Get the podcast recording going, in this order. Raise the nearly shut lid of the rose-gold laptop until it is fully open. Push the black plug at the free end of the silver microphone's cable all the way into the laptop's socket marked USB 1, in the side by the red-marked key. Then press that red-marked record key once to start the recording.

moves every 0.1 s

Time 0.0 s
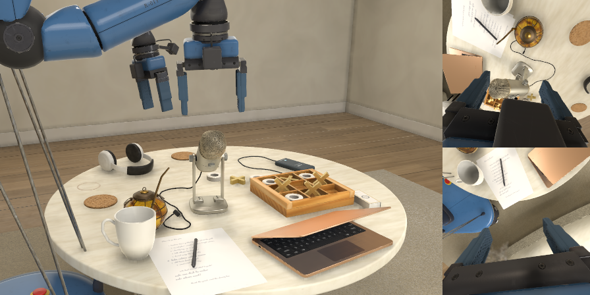C516 R497550474504600509600496508094e425514437 L459567560517598497442512581094e374514533

R500501500500500500497 L500501500
R501501501501500500500 L501500501499497500500
R504502503503500499491 L502499501499491500493
R507503505504501498500 L502497502498484500500
R508503506505501497485 L504494503497479499494
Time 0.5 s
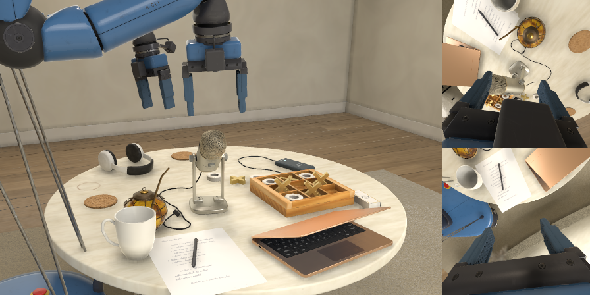C516 R499550476506599514600493507079e425514437 L460566560518598498429514569082e375514533

R510503507506501497500 L505492504495474499500
R511504508507501497491 L506491504494469499493
R513503509508502496500 L507491505494466499500
R514502510509503495490 L506491505494466499494
R516501510511503495500 L506491504494466499500
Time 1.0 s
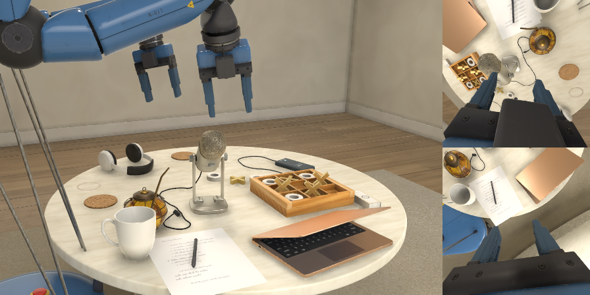C516 R505551480512596526599486503059e425514437 L463561563521598499404521520068e377514534

R518501510511503495488 L506490504494466498494
R520500509512504494500 L506490505493466498500
R521498509512505493489 L506491505493466498494
R521497508512506493500 L506490505493466498500
R522495506513507494490 L505490504492466498494
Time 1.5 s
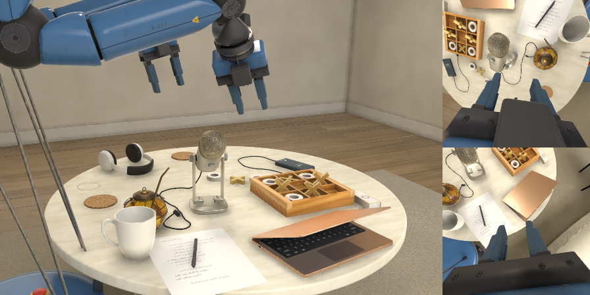C516 R516550486526585545597476490036e425514437 L466555565525597501414523455056e379514535

R521495504512507494500 L505491504492466498500
R521494503511507493491 L505490505492466498493
R520494501511507494500 L505490505491466498500
R518494499510507495493 L505490504491466498494
R517494498509507495500 L504490504492466498500
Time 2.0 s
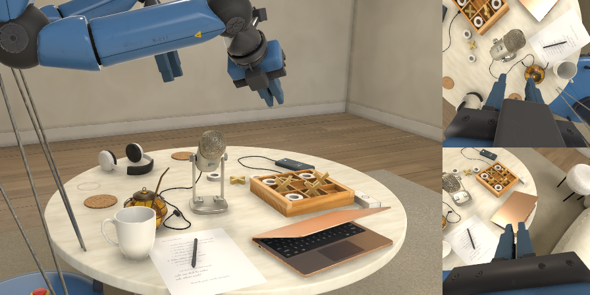C516 R528546487542569558591470470010e425514437 L469548568528596503467512406037e382514536

R515495497508506496500 L504490504491467497494
R513495496506505496500 L504490504491467497500
R511496497505505497490 L504491505491468497496
R509497497505505498500 L504492504492471497500
R508497497504504498500 L503493503493475498500
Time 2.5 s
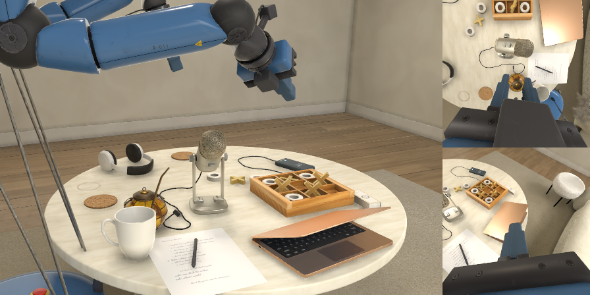C516 R534543485551561561586469459000e426514437 L471543570531595505521498402027e384514537

R506498497503503498500 L502495502494481498500
R505499498502502498500 L501497501496487499500
L501499501498493499500
hold
R500501500
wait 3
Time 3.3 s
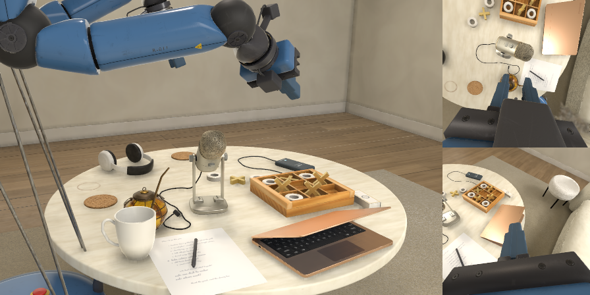C516 R536542484554558561584469455000e426514437 L472541571532595505542491409027e385514537

hold
R500502500
L500502500
R500501500501500500500
R500501500
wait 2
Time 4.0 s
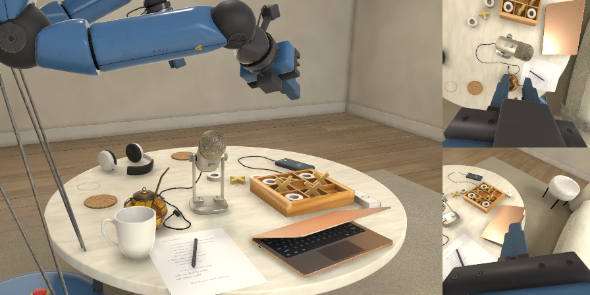C516 R537542484554557562584469455000e426514437 L472541571532595505542491409027e385514537

R500504500 L499503500
R500508500e500506500 L500507500e501506501
R500511500e500512500 L500512500e502512501
R500515500e500516500 L500515500e502516501
R500519500e500518500 L500518500e502518501
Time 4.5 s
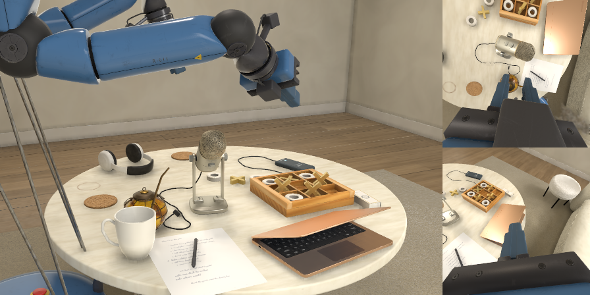C516 R537547484554557562584469455000e426519437 L472546571532595505542491409027e385519537

R500522500e500520500 L500522500e501520500
R500525500e500520500 L500526500e500520500
R500526500e500520500 L500526500e500520500
R500524500e500520500 L500524500e501520500
R500521500e500520500 L500521500e501520500
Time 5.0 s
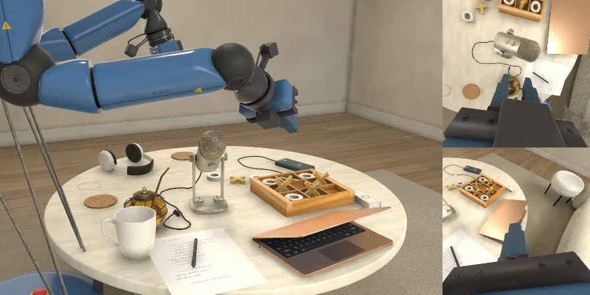C516 R537560484554557562584469455000e426530437 L472559571532595505542491409027e384530537

R500520500e500520500 L500520500e501520501
R500519500e500520500 L500519500e502520501
R500520500e500520500 L500521500e502520501
R500522500e500520500 L500522500e501520500
R500521500e500520500 L500521500e501520501
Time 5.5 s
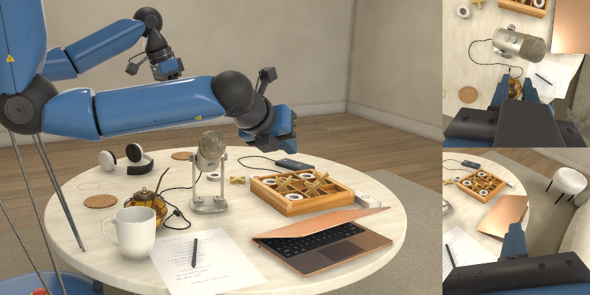C516 R536571484554557562584469455000e425541437 L472570571532595505542491409027e384541537

R500520500e500520500 L500520500e502520501
R500521500e500520500 L500521500e502520501
R500521500e500520500 L500521500e501520501
R500520500e500520500 L500520500e502520501
R500521500e500520500 L500521500e501520501
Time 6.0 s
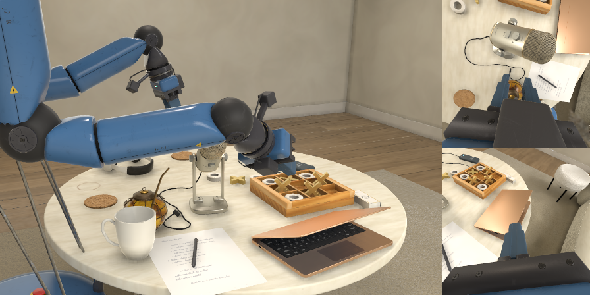C516 R536582484554557562584469455000e425552437 L472581571532595505542491409027e384552537

R500521500e500520500 L500521500e501520500
R500522500e500520500 L499522500e501520500
R500521500e500520500 L500521500e502520501
R500521500e500520500 L500521500e502520501
R500521500e500520500 L500521500e501520501
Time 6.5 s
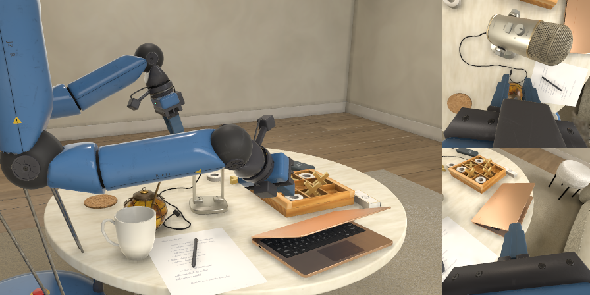C516 R536593485554557562584469455000e425564437 L472592571532595505542491409027e384563537

R500521500e500520500 L500521500e501520500
R500521500e500520500 L500521500e502520501
R500521500e500520500 L500521500e501520501
R500520500e500520500 L500520500e502520501
R500521500e500520500 L500521500e501520501
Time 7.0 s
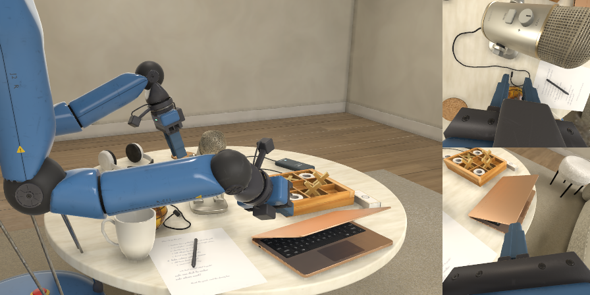C516 R536604485554557562584469455000e425575437 L472602571532595505542491409027e384575537

R500521500e500520500 L500521500e501520501
R500521500e500520500 L500521500e501520501
R500520500e500520500 L500520500e502520501
R500518499e500520500 L500517500e503520501
R500514499e500519500 L500513500e503518501
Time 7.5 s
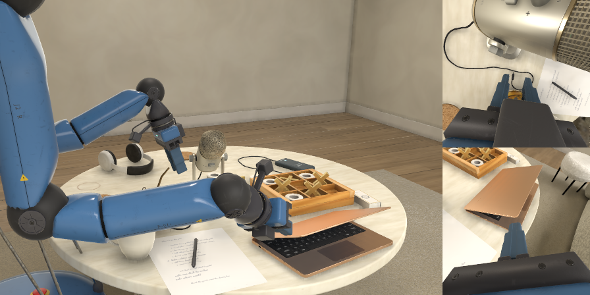C516 R536615484554557562584469455000e425586437 L472614571532595505542491409027e384586537

R500510500e501512500 L500510500e503512501
Re501505500 Le502505501
L500503500
R500502500
hold
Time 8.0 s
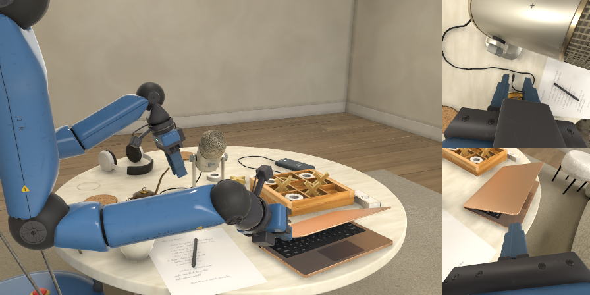C516 R536617484554557562584469455000e426589437 L472616571532595505542491409027e385589537

hold
hold
R503511504
R507521509
R511528513
R514530516
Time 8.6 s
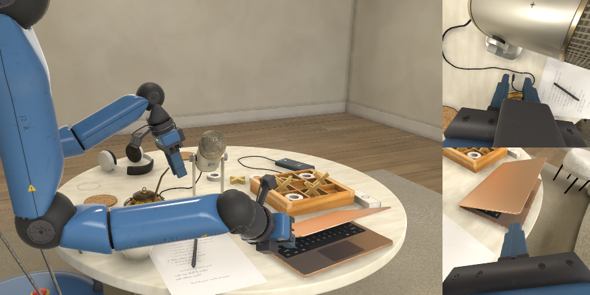C516 R539625488554557562584469455000e429589438 L472616571532595505542491409027e385589537

R515525518499501500500
R516518518
R517513519
R517508520
R511499517500499500500
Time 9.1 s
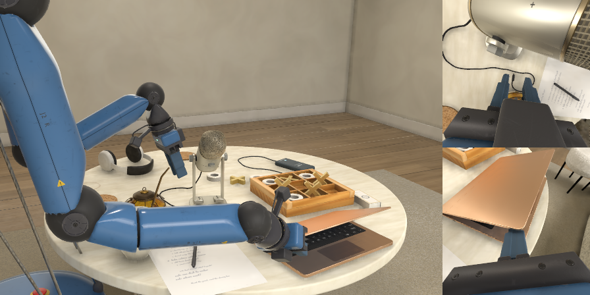C516 R548634499555558561583469455000e441588442 L472616571532595505542491409027e385589537

R504489513500497500500 L499502499
R499481511500497500500 L498504499500500502500
R496476512499496500500 L498506499499500503500
R493473513499494501500 L498508498498501504500
R492470516499493501500 L497509498498501505500
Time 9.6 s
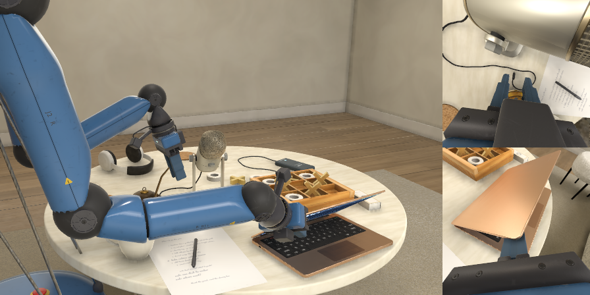C516 R547624505549559564587469461000e442587443 L471618570528596504541492409027e386589538

R489469520499492501500 L496511497498501506500
R486469523498490501500 L496512497498501507500
R483471526498490501500 L497513497498501506500
R481474529499490501500 L497512498498500505500
R479479532499490501500 L498511498499500504500
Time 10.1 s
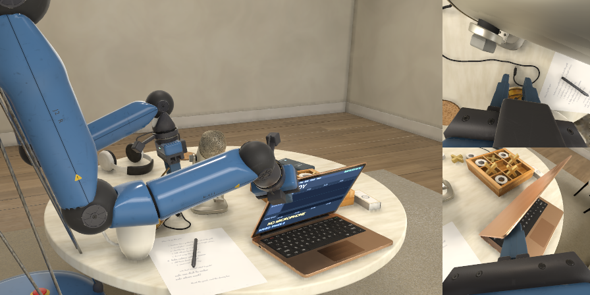C516 R539609518537561570593470478000e445586446 L469624569517599500541493409027e388589539

R478484533499490501500 L499510499499500503500
R477488534499490501500 L499509499499500503500
R477492535499490501500 L499509499499500503500
R476498536499491501500 L499509499499501502500
R476502536499491501500 L499509499499501502500
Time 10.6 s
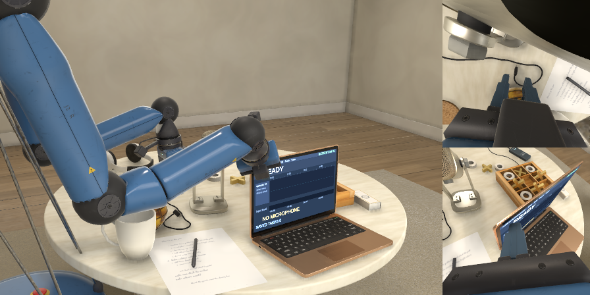C516 R527603537523564573595471496000e448585452 L469629568511599498541493409027e390588539

R477507535498490500500 L500509499
R478511533498491500500 L500510499499500501500
R481512528499492501500 L500510500
R485512522500493501500 L500510500500500501500
R489511516500495500500 L500510499500500502500
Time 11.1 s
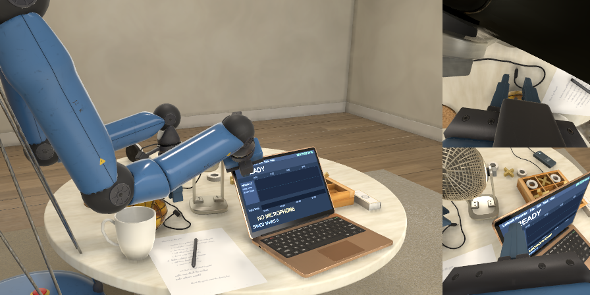C516 R516607553512566574595471511000e449583459 L469633568509600496541493409027e391588540

R492509512499497500500 L501509499
R494508509499497500500 L501507500499500501500
R495508508500497500500 L500506500
R497505505
hold
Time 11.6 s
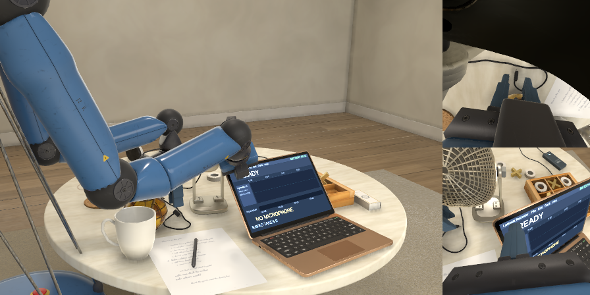C516 R512612559507567574594471517000e450582461 L469637568507600496541493409027e392588540

hold
R503493495 L499507499500501500500
R507486490 L499513499500502500500
R512487487499500500500 L500513499500502500500
R518493485497500499500 L500510499500502500500
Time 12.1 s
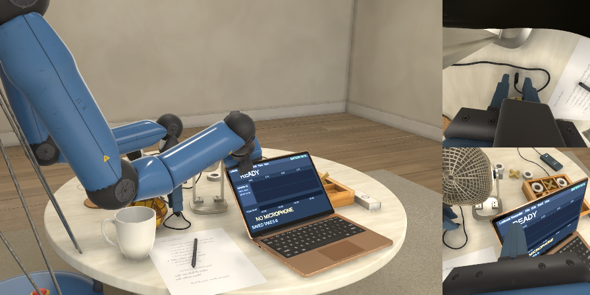C516 R515607555507567574594471517000e451582461 L469641567506600495539493408027e391588540

R527509484494500497500 L500509500
R536523483491499496500 L500509500500500500473
R540530480490499496500
R540531477489499496500 L501502500
R538531473488498497500
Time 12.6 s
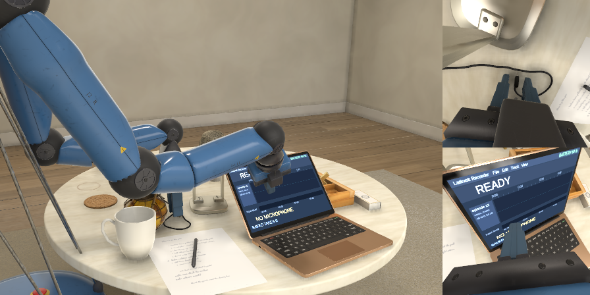C516 R534618545511578562592469523000e462576463 L469644567506600495538493408025e391588540

R535530469488497497500
R533529465488496498500
R530528463488496498500
R526525462489495499500
R522523462489495500500
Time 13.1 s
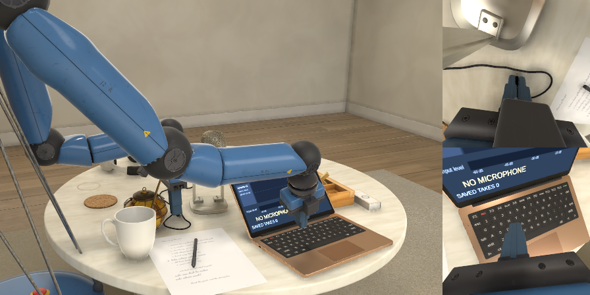C516 R552633526509589545588472537000e477567464 L469644567506600495538493408006e391588540

R516520470491496500500
R509519482495498500500 L500500500
R504518491497499500500 L499494500
R501517497 L499486500
R500514499500500499500 L500481500501500499500
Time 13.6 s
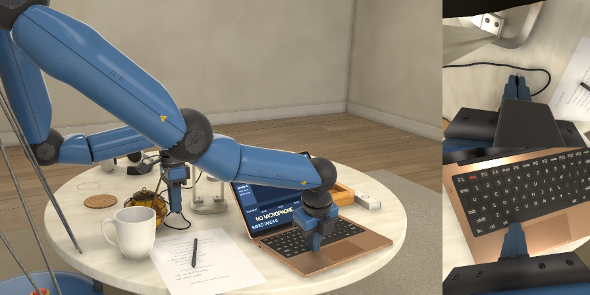C516 R557643516507593536587476544000e485559465 L469641567506600495538493408006e391588540

R500511498 L501478500501500498500
L501477500501500497500
R500511498 L502477500501500497500
L502480500501500498500
L502485500501500498500
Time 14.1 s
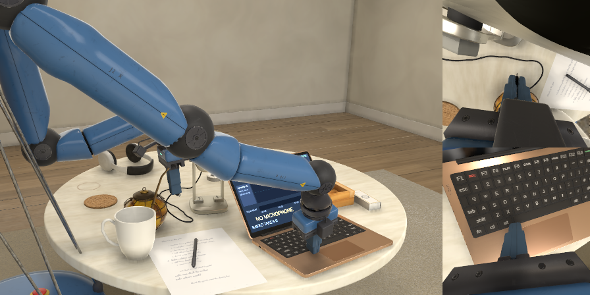C516 R557644516508593537586475544000e486558465 L469628567512599498538493408006e390588539

L502493500
hold
hold
hold
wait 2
L502503500
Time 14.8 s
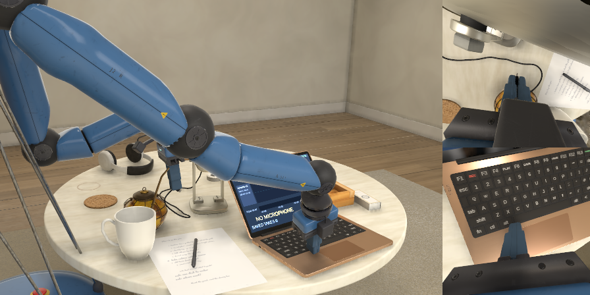C516 R557644516507593537587476544000e486558465 L469625567513599498538493408006e390588539

hold
L502502501
hold
hold
L501493494502495501500
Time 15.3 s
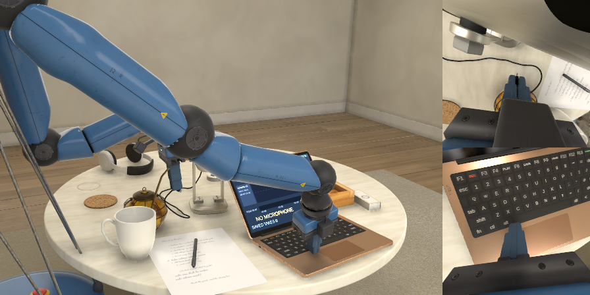C516 R557644516507593537587475544000e486558465 L470625567513599498538493408006e390588539

L501484488504490501500
L502479482506487500500
L507477478509486499500
L517484477512493499500
L527494478515501499500
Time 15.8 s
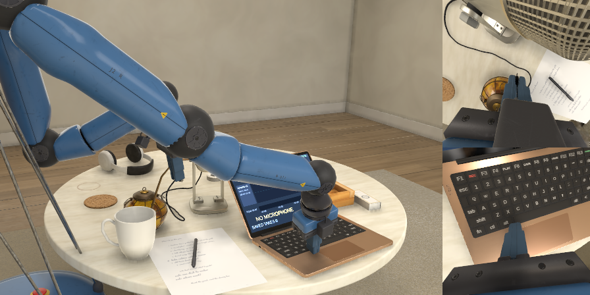C516 R557644516508592537587475544000e486558465 L473614557513598516555506417006e393588537

L533504480516508499500
L535512482515514501500
L534517482515517502500
L533519482515519503500
L532520480514520504500
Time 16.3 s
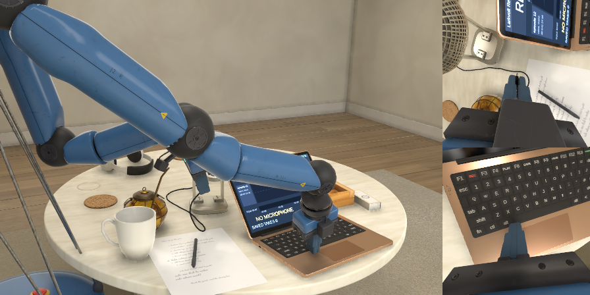C516 R557644516507593537587476544000e486558465 L489618548518590539536531412006e403586532

L531520478513520505500
L529521477514519506500
L526522475514519506500
L523522473513518507500
L521522471512517507500
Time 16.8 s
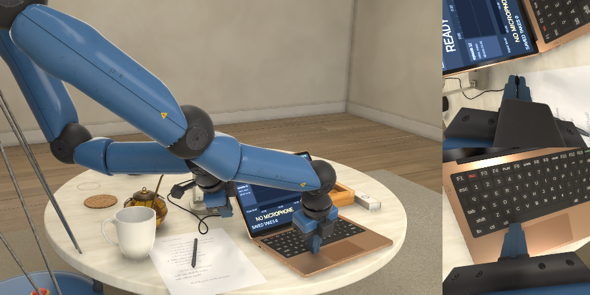C516 R557644516507593537587475544000e486558465 L505628535525580554500556417006e414581524

L517522468512515507500
L513521468511513507500
L509518470510510506500
L504515474508507504500
L502512485505504503500
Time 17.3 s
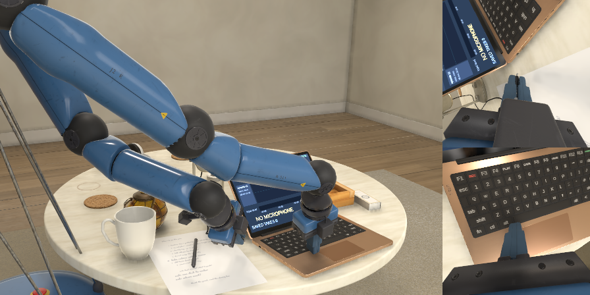C516 R557644516507593537587475544000e486558465 L512638517531569565473572436006e426572511

L501511497
L501511505
L501511508500500500500
L501510509
L500510508500500500510
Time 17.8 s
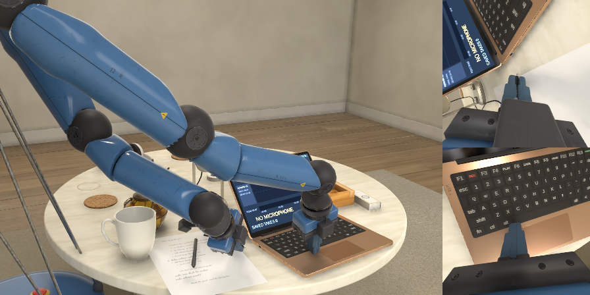C516 R557644516507593537587475544000e486558465 L512643519531569566471573438006e428571511

L501508505500500500509
hold
hold
L500504499500500501500
L498504495
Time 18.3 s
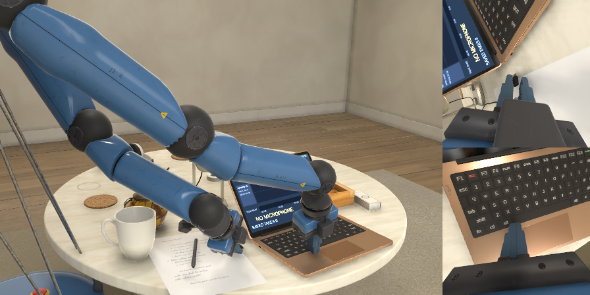C516 R557644516508593537587475544000e486558465 L512644520531568566472573438015e428571512

L497504491
L496503490
L496503490
L496503490
L497503491
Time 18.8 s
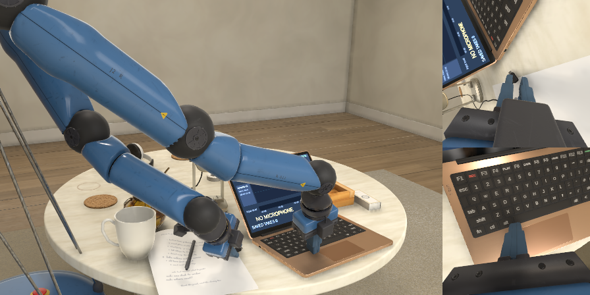C516 R557644516507593537587475544000e486558465 L509644515531568566471573438015e427571509

L499503494
L501503498
hold
hold
hold
hold
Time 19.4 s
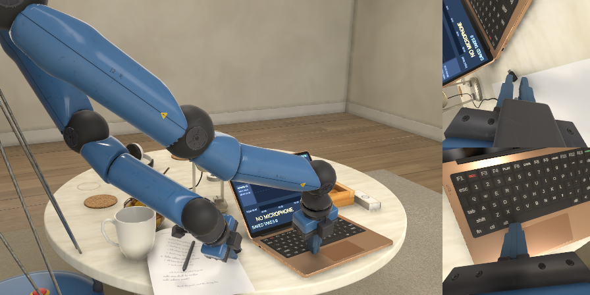C516 R557644516508593537587475544000e486558465 L509644514531568566471573438015e427571509

L502504500
hold
hold
hold
L501498500
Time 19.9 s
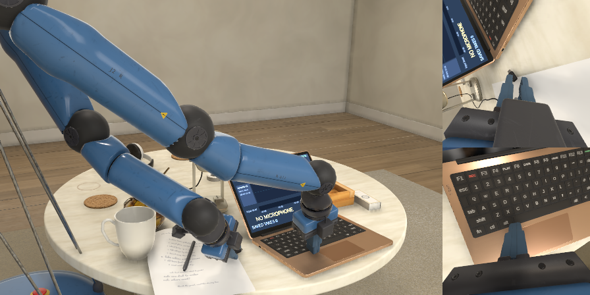C516 R557644516508593537587475544000e486558465 L509644514531568566471573438015e427570508

L501491500
L502489500498498498500
L501491501496495496500
L502496502493491492500
L503501503490487488503
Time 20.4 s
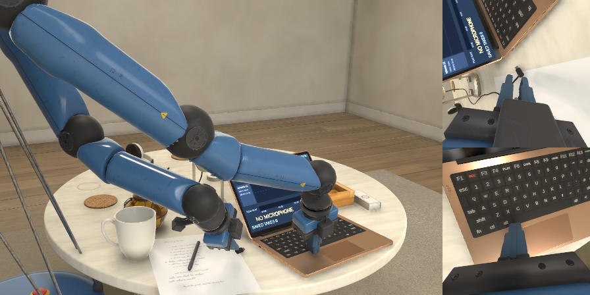C516 R557644516507593537587475544000e486558465 L509638514531571563485569430015e423574511

L503503504488484485500
L503504504486483484500
L503504505485483483500
L504503504485482483500
L504503504486482483500
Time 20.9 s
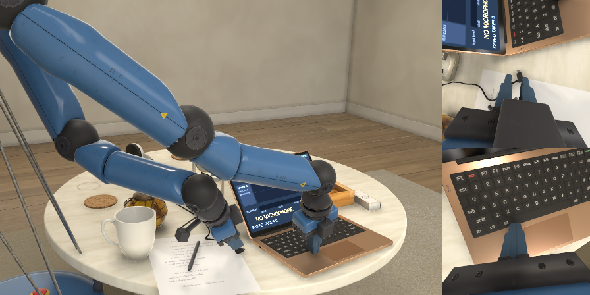C516 R557644516508593537587475544000e486558465 L511638516535576554531545416018e419577516

L504503504486483483503
L504504505486483484500
L504503504486483484500
L503502504487485485500
L503502504490487488500
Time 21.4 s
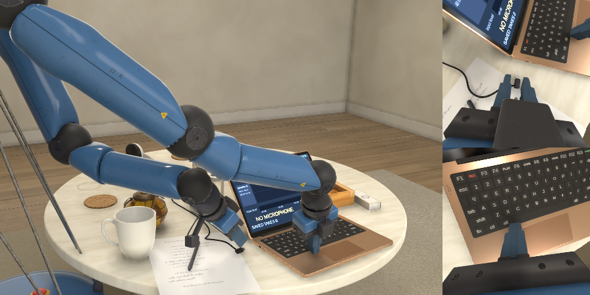C516 R557644516508593537587475544000e486558465 L512639519543577547565510425021e414581520

L503503503493490492500
L502503501495494494500
hold
hold
hold
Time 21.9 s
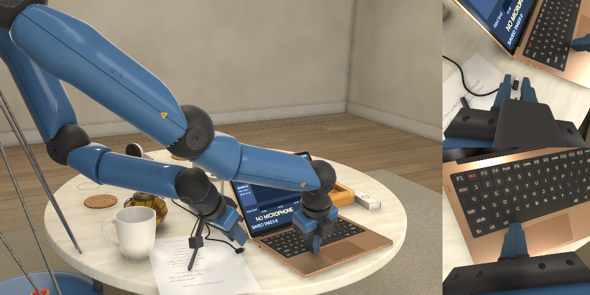C516 R557644516508593537587475544000e486558465 L512639519545576546571500430021e413582521

L503507501500502500500
L505512501500505500500
L504514501
L502513501
L501510500
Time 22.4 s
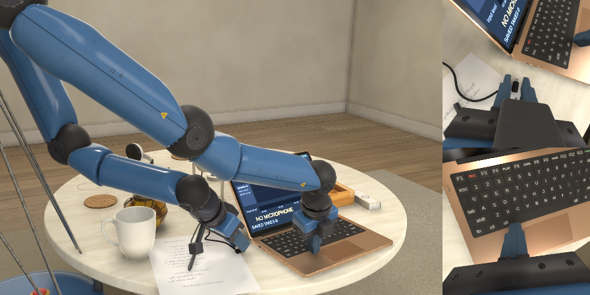C516 R557644516507593537587475544000e486558465 L513643520547576544568500427021e413581521

L501508500
L501506500
hold
hold
hold
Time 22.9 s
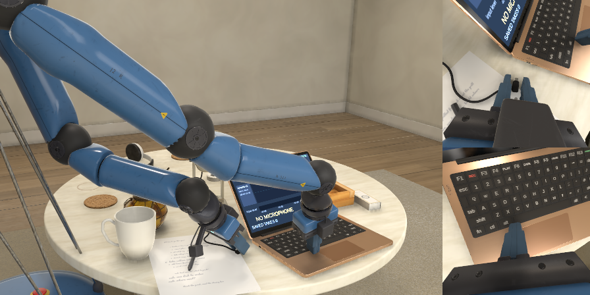C516 R557644516508593537587475544000e486558465 L513645520547576544568500427021e413581521

hold
hold
L501503499500500501479
hold
L501503500
hold
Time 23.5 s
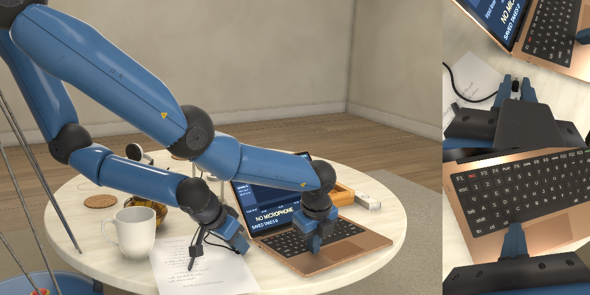C516 R557644516508593537587475544000e486558465 L513645520547577544568500427021e414581521

hold
L501503500
hold
hold
hold
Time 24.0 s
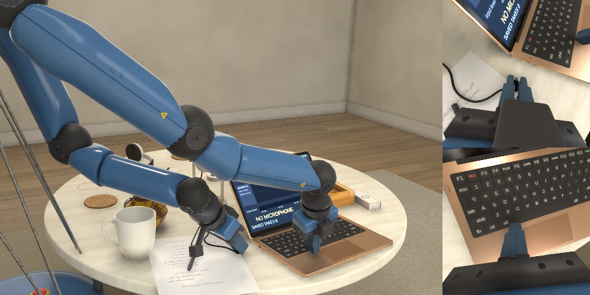C516 R557644516508593537587475544000e486558465 L513645520547577544568500427011e414581521

hold
hold
hold
hold
hold
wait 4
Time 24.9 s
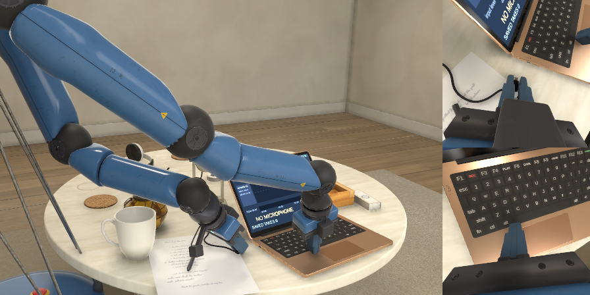C516 R557644516508593537587475544000e486558465 L513645520547577544568500427011e414581521

hold
hold
hold
hold
hold
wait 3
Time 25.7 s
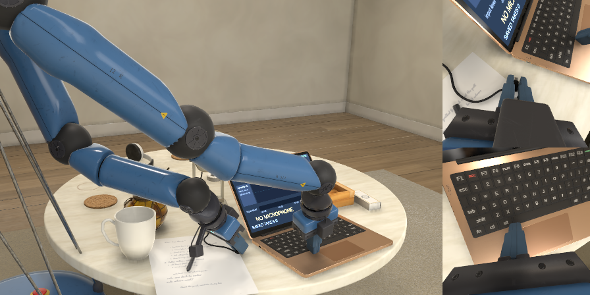C516 R557644516508593537587475544000e486558465 L513645520547577544568500427011e414581521

hold
hold
hold
hold
hold
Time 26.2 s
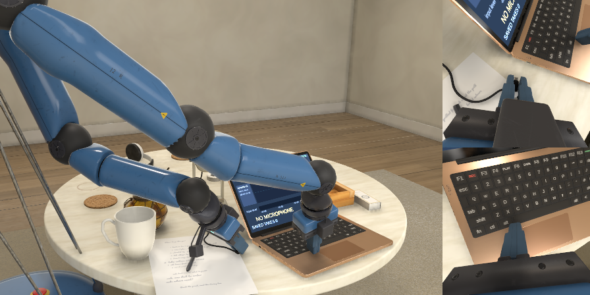C516 R557644516508593537587475544000e486558465 L513645520547577544568500427011e414581521

hold
hold
R499512498 L502497500500501500500
R498514497 L504490501500502500500
R496515497 L511488502500506500500
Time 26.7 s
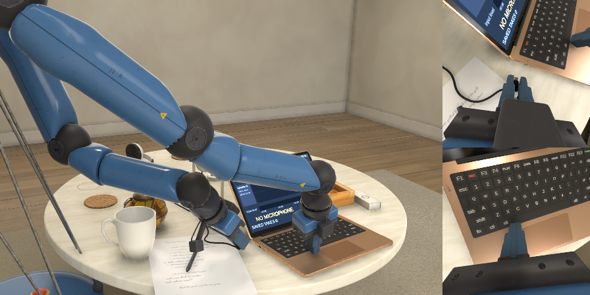C516 R557644516508592537586475544000e486559465 L514642520548576543567500426011e413581522

R495516496 L517489502500510500500
R494518496 L518491502500510500500
R493519496 L514494502500508500500
R492519496 L508498501
L504502500
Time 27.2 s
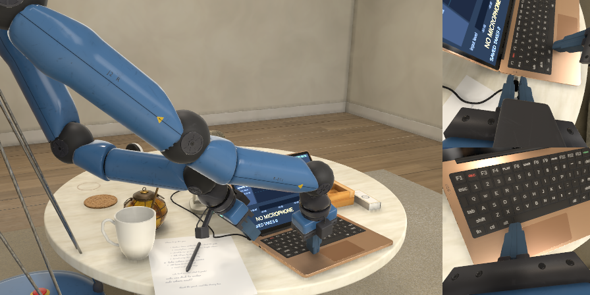C516 R557644516510592538586473543000e484561464 L521636521554576536555500417011e414581523

hold
hold
hold
hold
hold
hold
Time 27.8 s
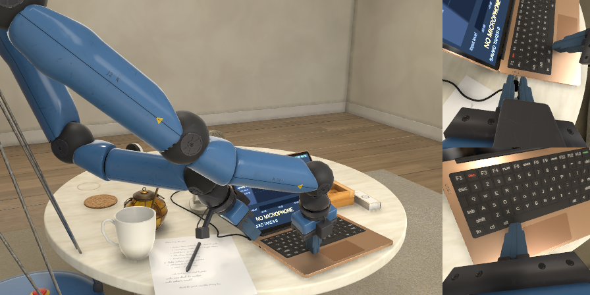C516 R557644516510592538586473543000e484561464 L521636521554576536555500417011e414581523

hold
hold
hold
hold
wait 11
L501504500
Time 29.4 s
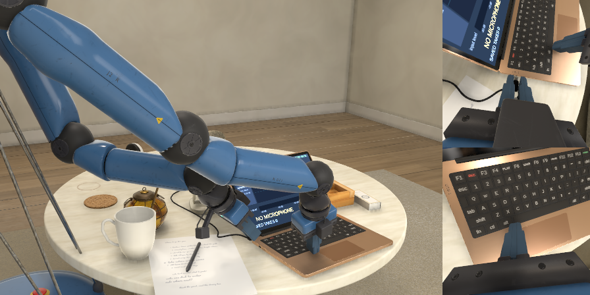C516 R557644516510592538586473543000e484561464 L521636521554576536555500417011e414581523

L500511500
L500518500
L501520500
L502517500
L504512502
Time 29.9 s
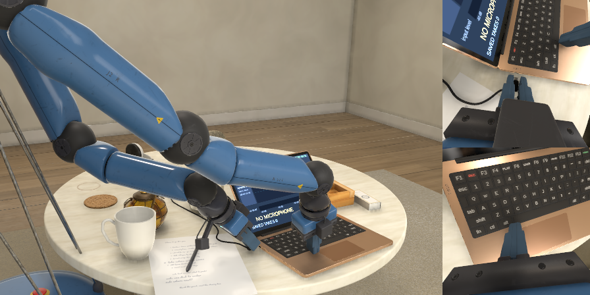C516 R557644516510592538586473543000e484561464 L521643521554576536555500417011e416581523

L506508504499500501500
L506505504
L505504502
L504503501
L504503501
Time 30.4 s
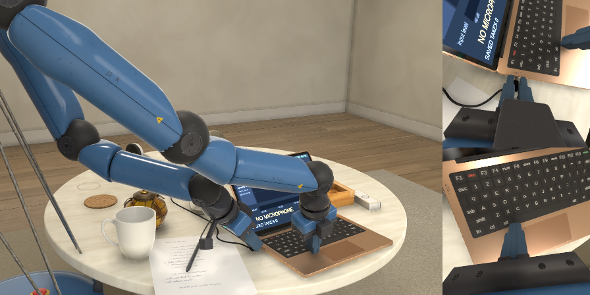C516 R557644516510592538586473543000e484561464 L523644522553577535555500417011e418579523

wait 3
L503503500
L503503499
hold
L504503499
hold
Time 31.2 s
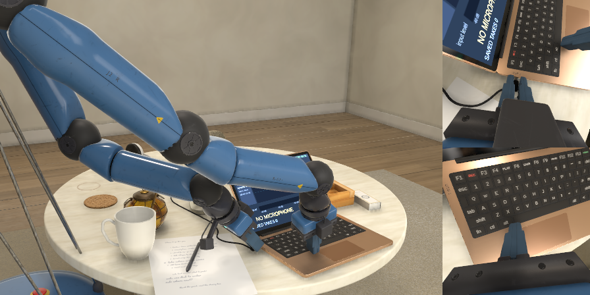C516 R557644516510592538586473543000e484561464 L523644522553577536556500417011e419579523

L503503500
L502503501
L502503502
L501503503
hold
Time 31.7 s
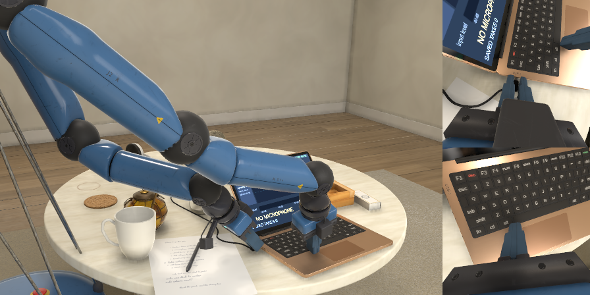C516 R557644516510592538586473543000e484561464 L523644522554577535555499416011e418579523

L502503503
R492519495 L503503502
L504503501
L505503502
L506503503
L507502504
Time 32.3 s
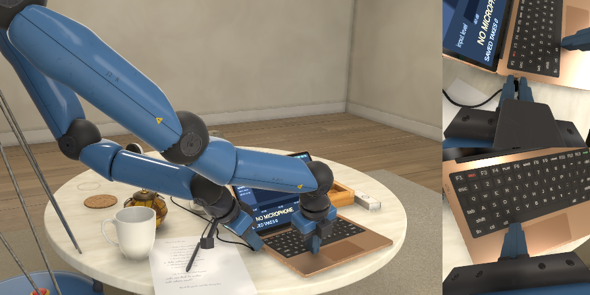C516 R557644516510592538586473543000e484561464 L524644523553577535555500417011e419579523

R492519496 L507502504
L508502505
L508502504
hold
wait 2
L508502504
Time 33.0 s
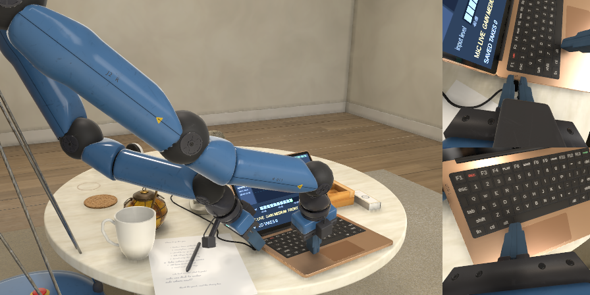C516 R557644516510592538586473543000e484561464 L524644523552578535555500417011e420578523

L509502505
hold
hold
L505502502
L502503500501500498513
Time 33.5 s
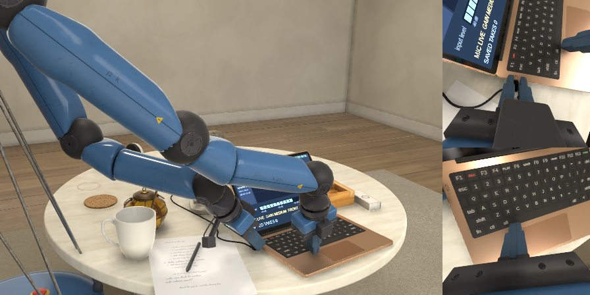C516 R557644516510592538586473543000e484561464 L524644523552578535555500417011e420579523

L502503500501500498500
L502503500
R493519496
L501502500
R494514497 L500494500
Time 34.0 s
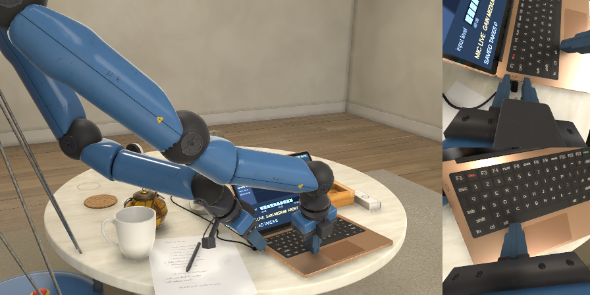C516 R557644516510592538586473543000e484561464 L524643523554576536555500417024e419579523

R494507497 L499485499
R495500498 L498477501499499501500
R496492500 L496469504499498502500
R498486503 L494462506499497502500
R497487506 L492459508498497503500
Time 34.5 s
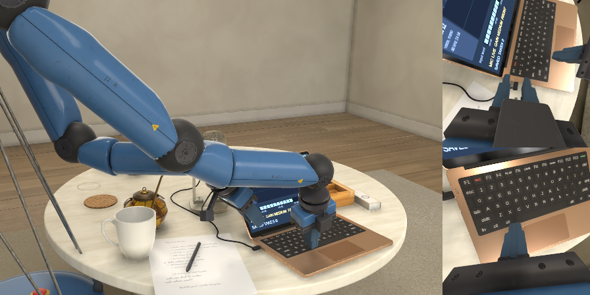C516 R555639516508593537587475544000e481564463 L522626525551579535558499418024e415581524

R491491509 L489458508497498503500
R486494512 L485458506496498503500
R482497513 L481459505496499504500
R480498514 L479460504496501504500
R480499515 L477462503496502503500
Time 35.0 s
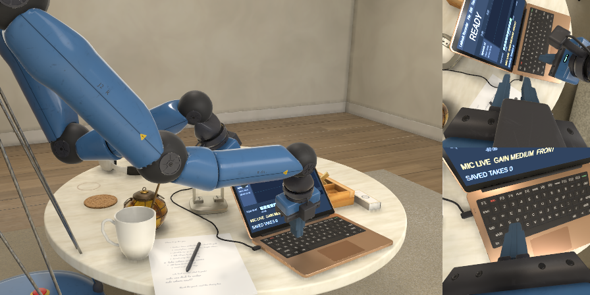C516 R546636523508593537587475544000e473570463 L512602527546584529558496419024e413582527

R480499515 L474463502496503503500
R482499513 L474468502496504503500
R484499512 L476473501497504503500
R488499509 L482480501498503503500
R492500506 L488487501498501502500
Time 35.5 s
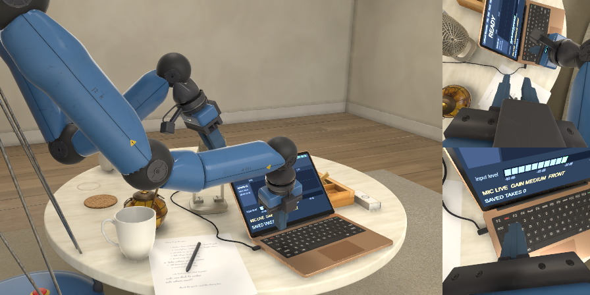C516 R537634529508593537587476544000e466574464 L500587528544588521553494415024e411583528

R496501503 L494495500
hold
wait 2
L500501500
hold
L500500500
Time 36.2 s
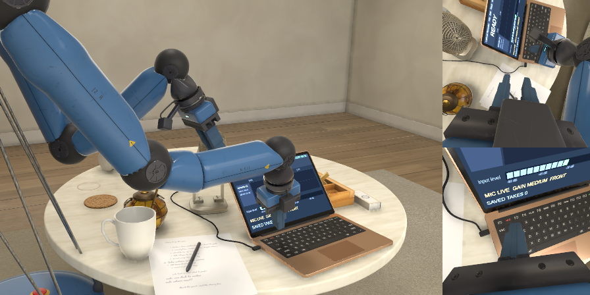C516 R537634530508593537587476544000e466574465 L499586528543588520553493415024e411583528

L499499500
hold
hold
R497507505
R494514510
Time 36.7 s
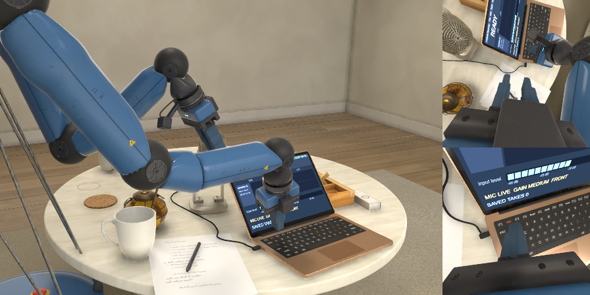C516 R536636531508593537587476544000e466574465 L499585528543588520553493415024e411583528

R493516512
R493515511
R495513508
R497510504
R499508501
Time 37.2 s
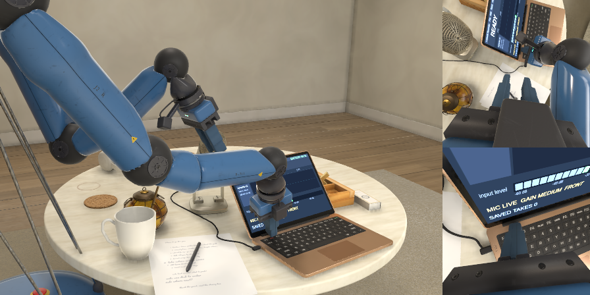C516 R533643536508593537587476544000e466573468 L499585528543588520553493415024e411583528

R500508501
hold
hold
R500499500
R500493500
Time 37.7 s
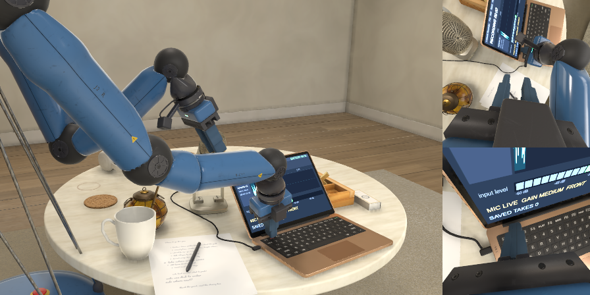C516 R533643536508593537587476544000e466573468 L499585528543588520553493415024e411583528

R500486500
R500482500
R500489500
hold
R500501500
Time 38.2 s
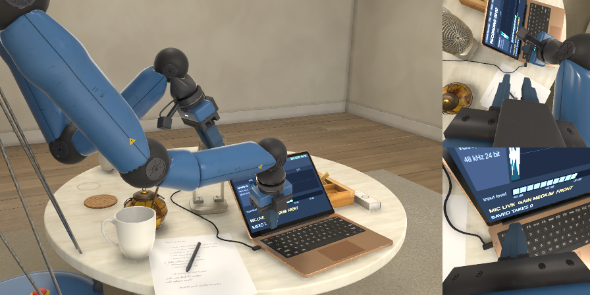C516 R533637536508593537587476544000e465574467 L499585528543588520553493415024e411583528

hold
R501499499500500500510
R502494495500500500508
R503487490500500500516
R504479483
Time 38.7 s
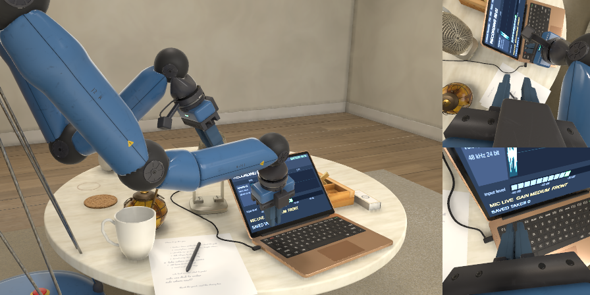C516 R534632532508593537587476544006e464574466 L499585528543588520553493415024e411583528

R505472479500500500521
R505468476
R506467475500500500527
R506470476
R505474479500500501504
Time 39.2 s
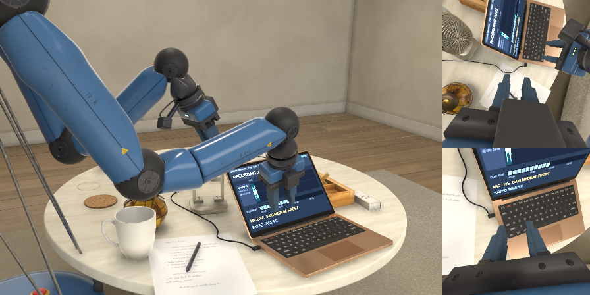C516 R537616520508593537587475543036e464577460 L499585528543588520553493415024e411583528

R504480485
R503487490
R501494495
hold
hold
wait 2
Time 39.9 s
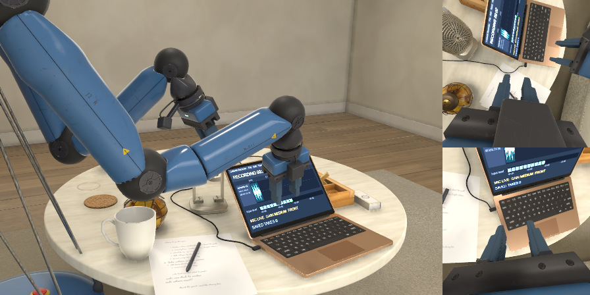C516 R538609515507593537587476543040e465576458 L499585528543588520553493415024e411583528

hold
hold
hold
hold
hold
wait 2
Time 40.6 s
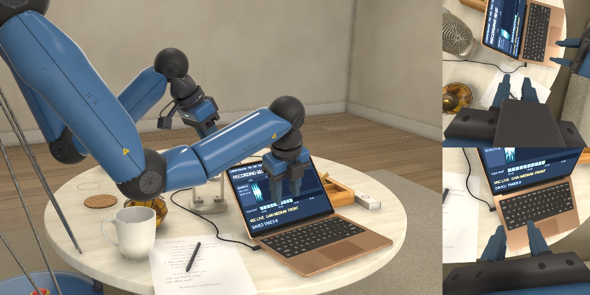C516 R538609515507593537587476543040e465576458 L499585528543588520553493415024e411583528

hold
hold
hold
hold
hold
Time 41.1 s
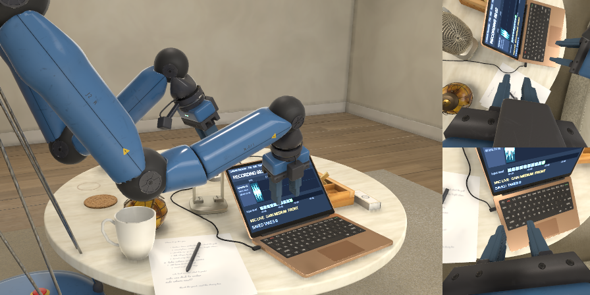C516 R538609515507593537587476543040e465576458 L499585528543588520553493415024e411583528

done
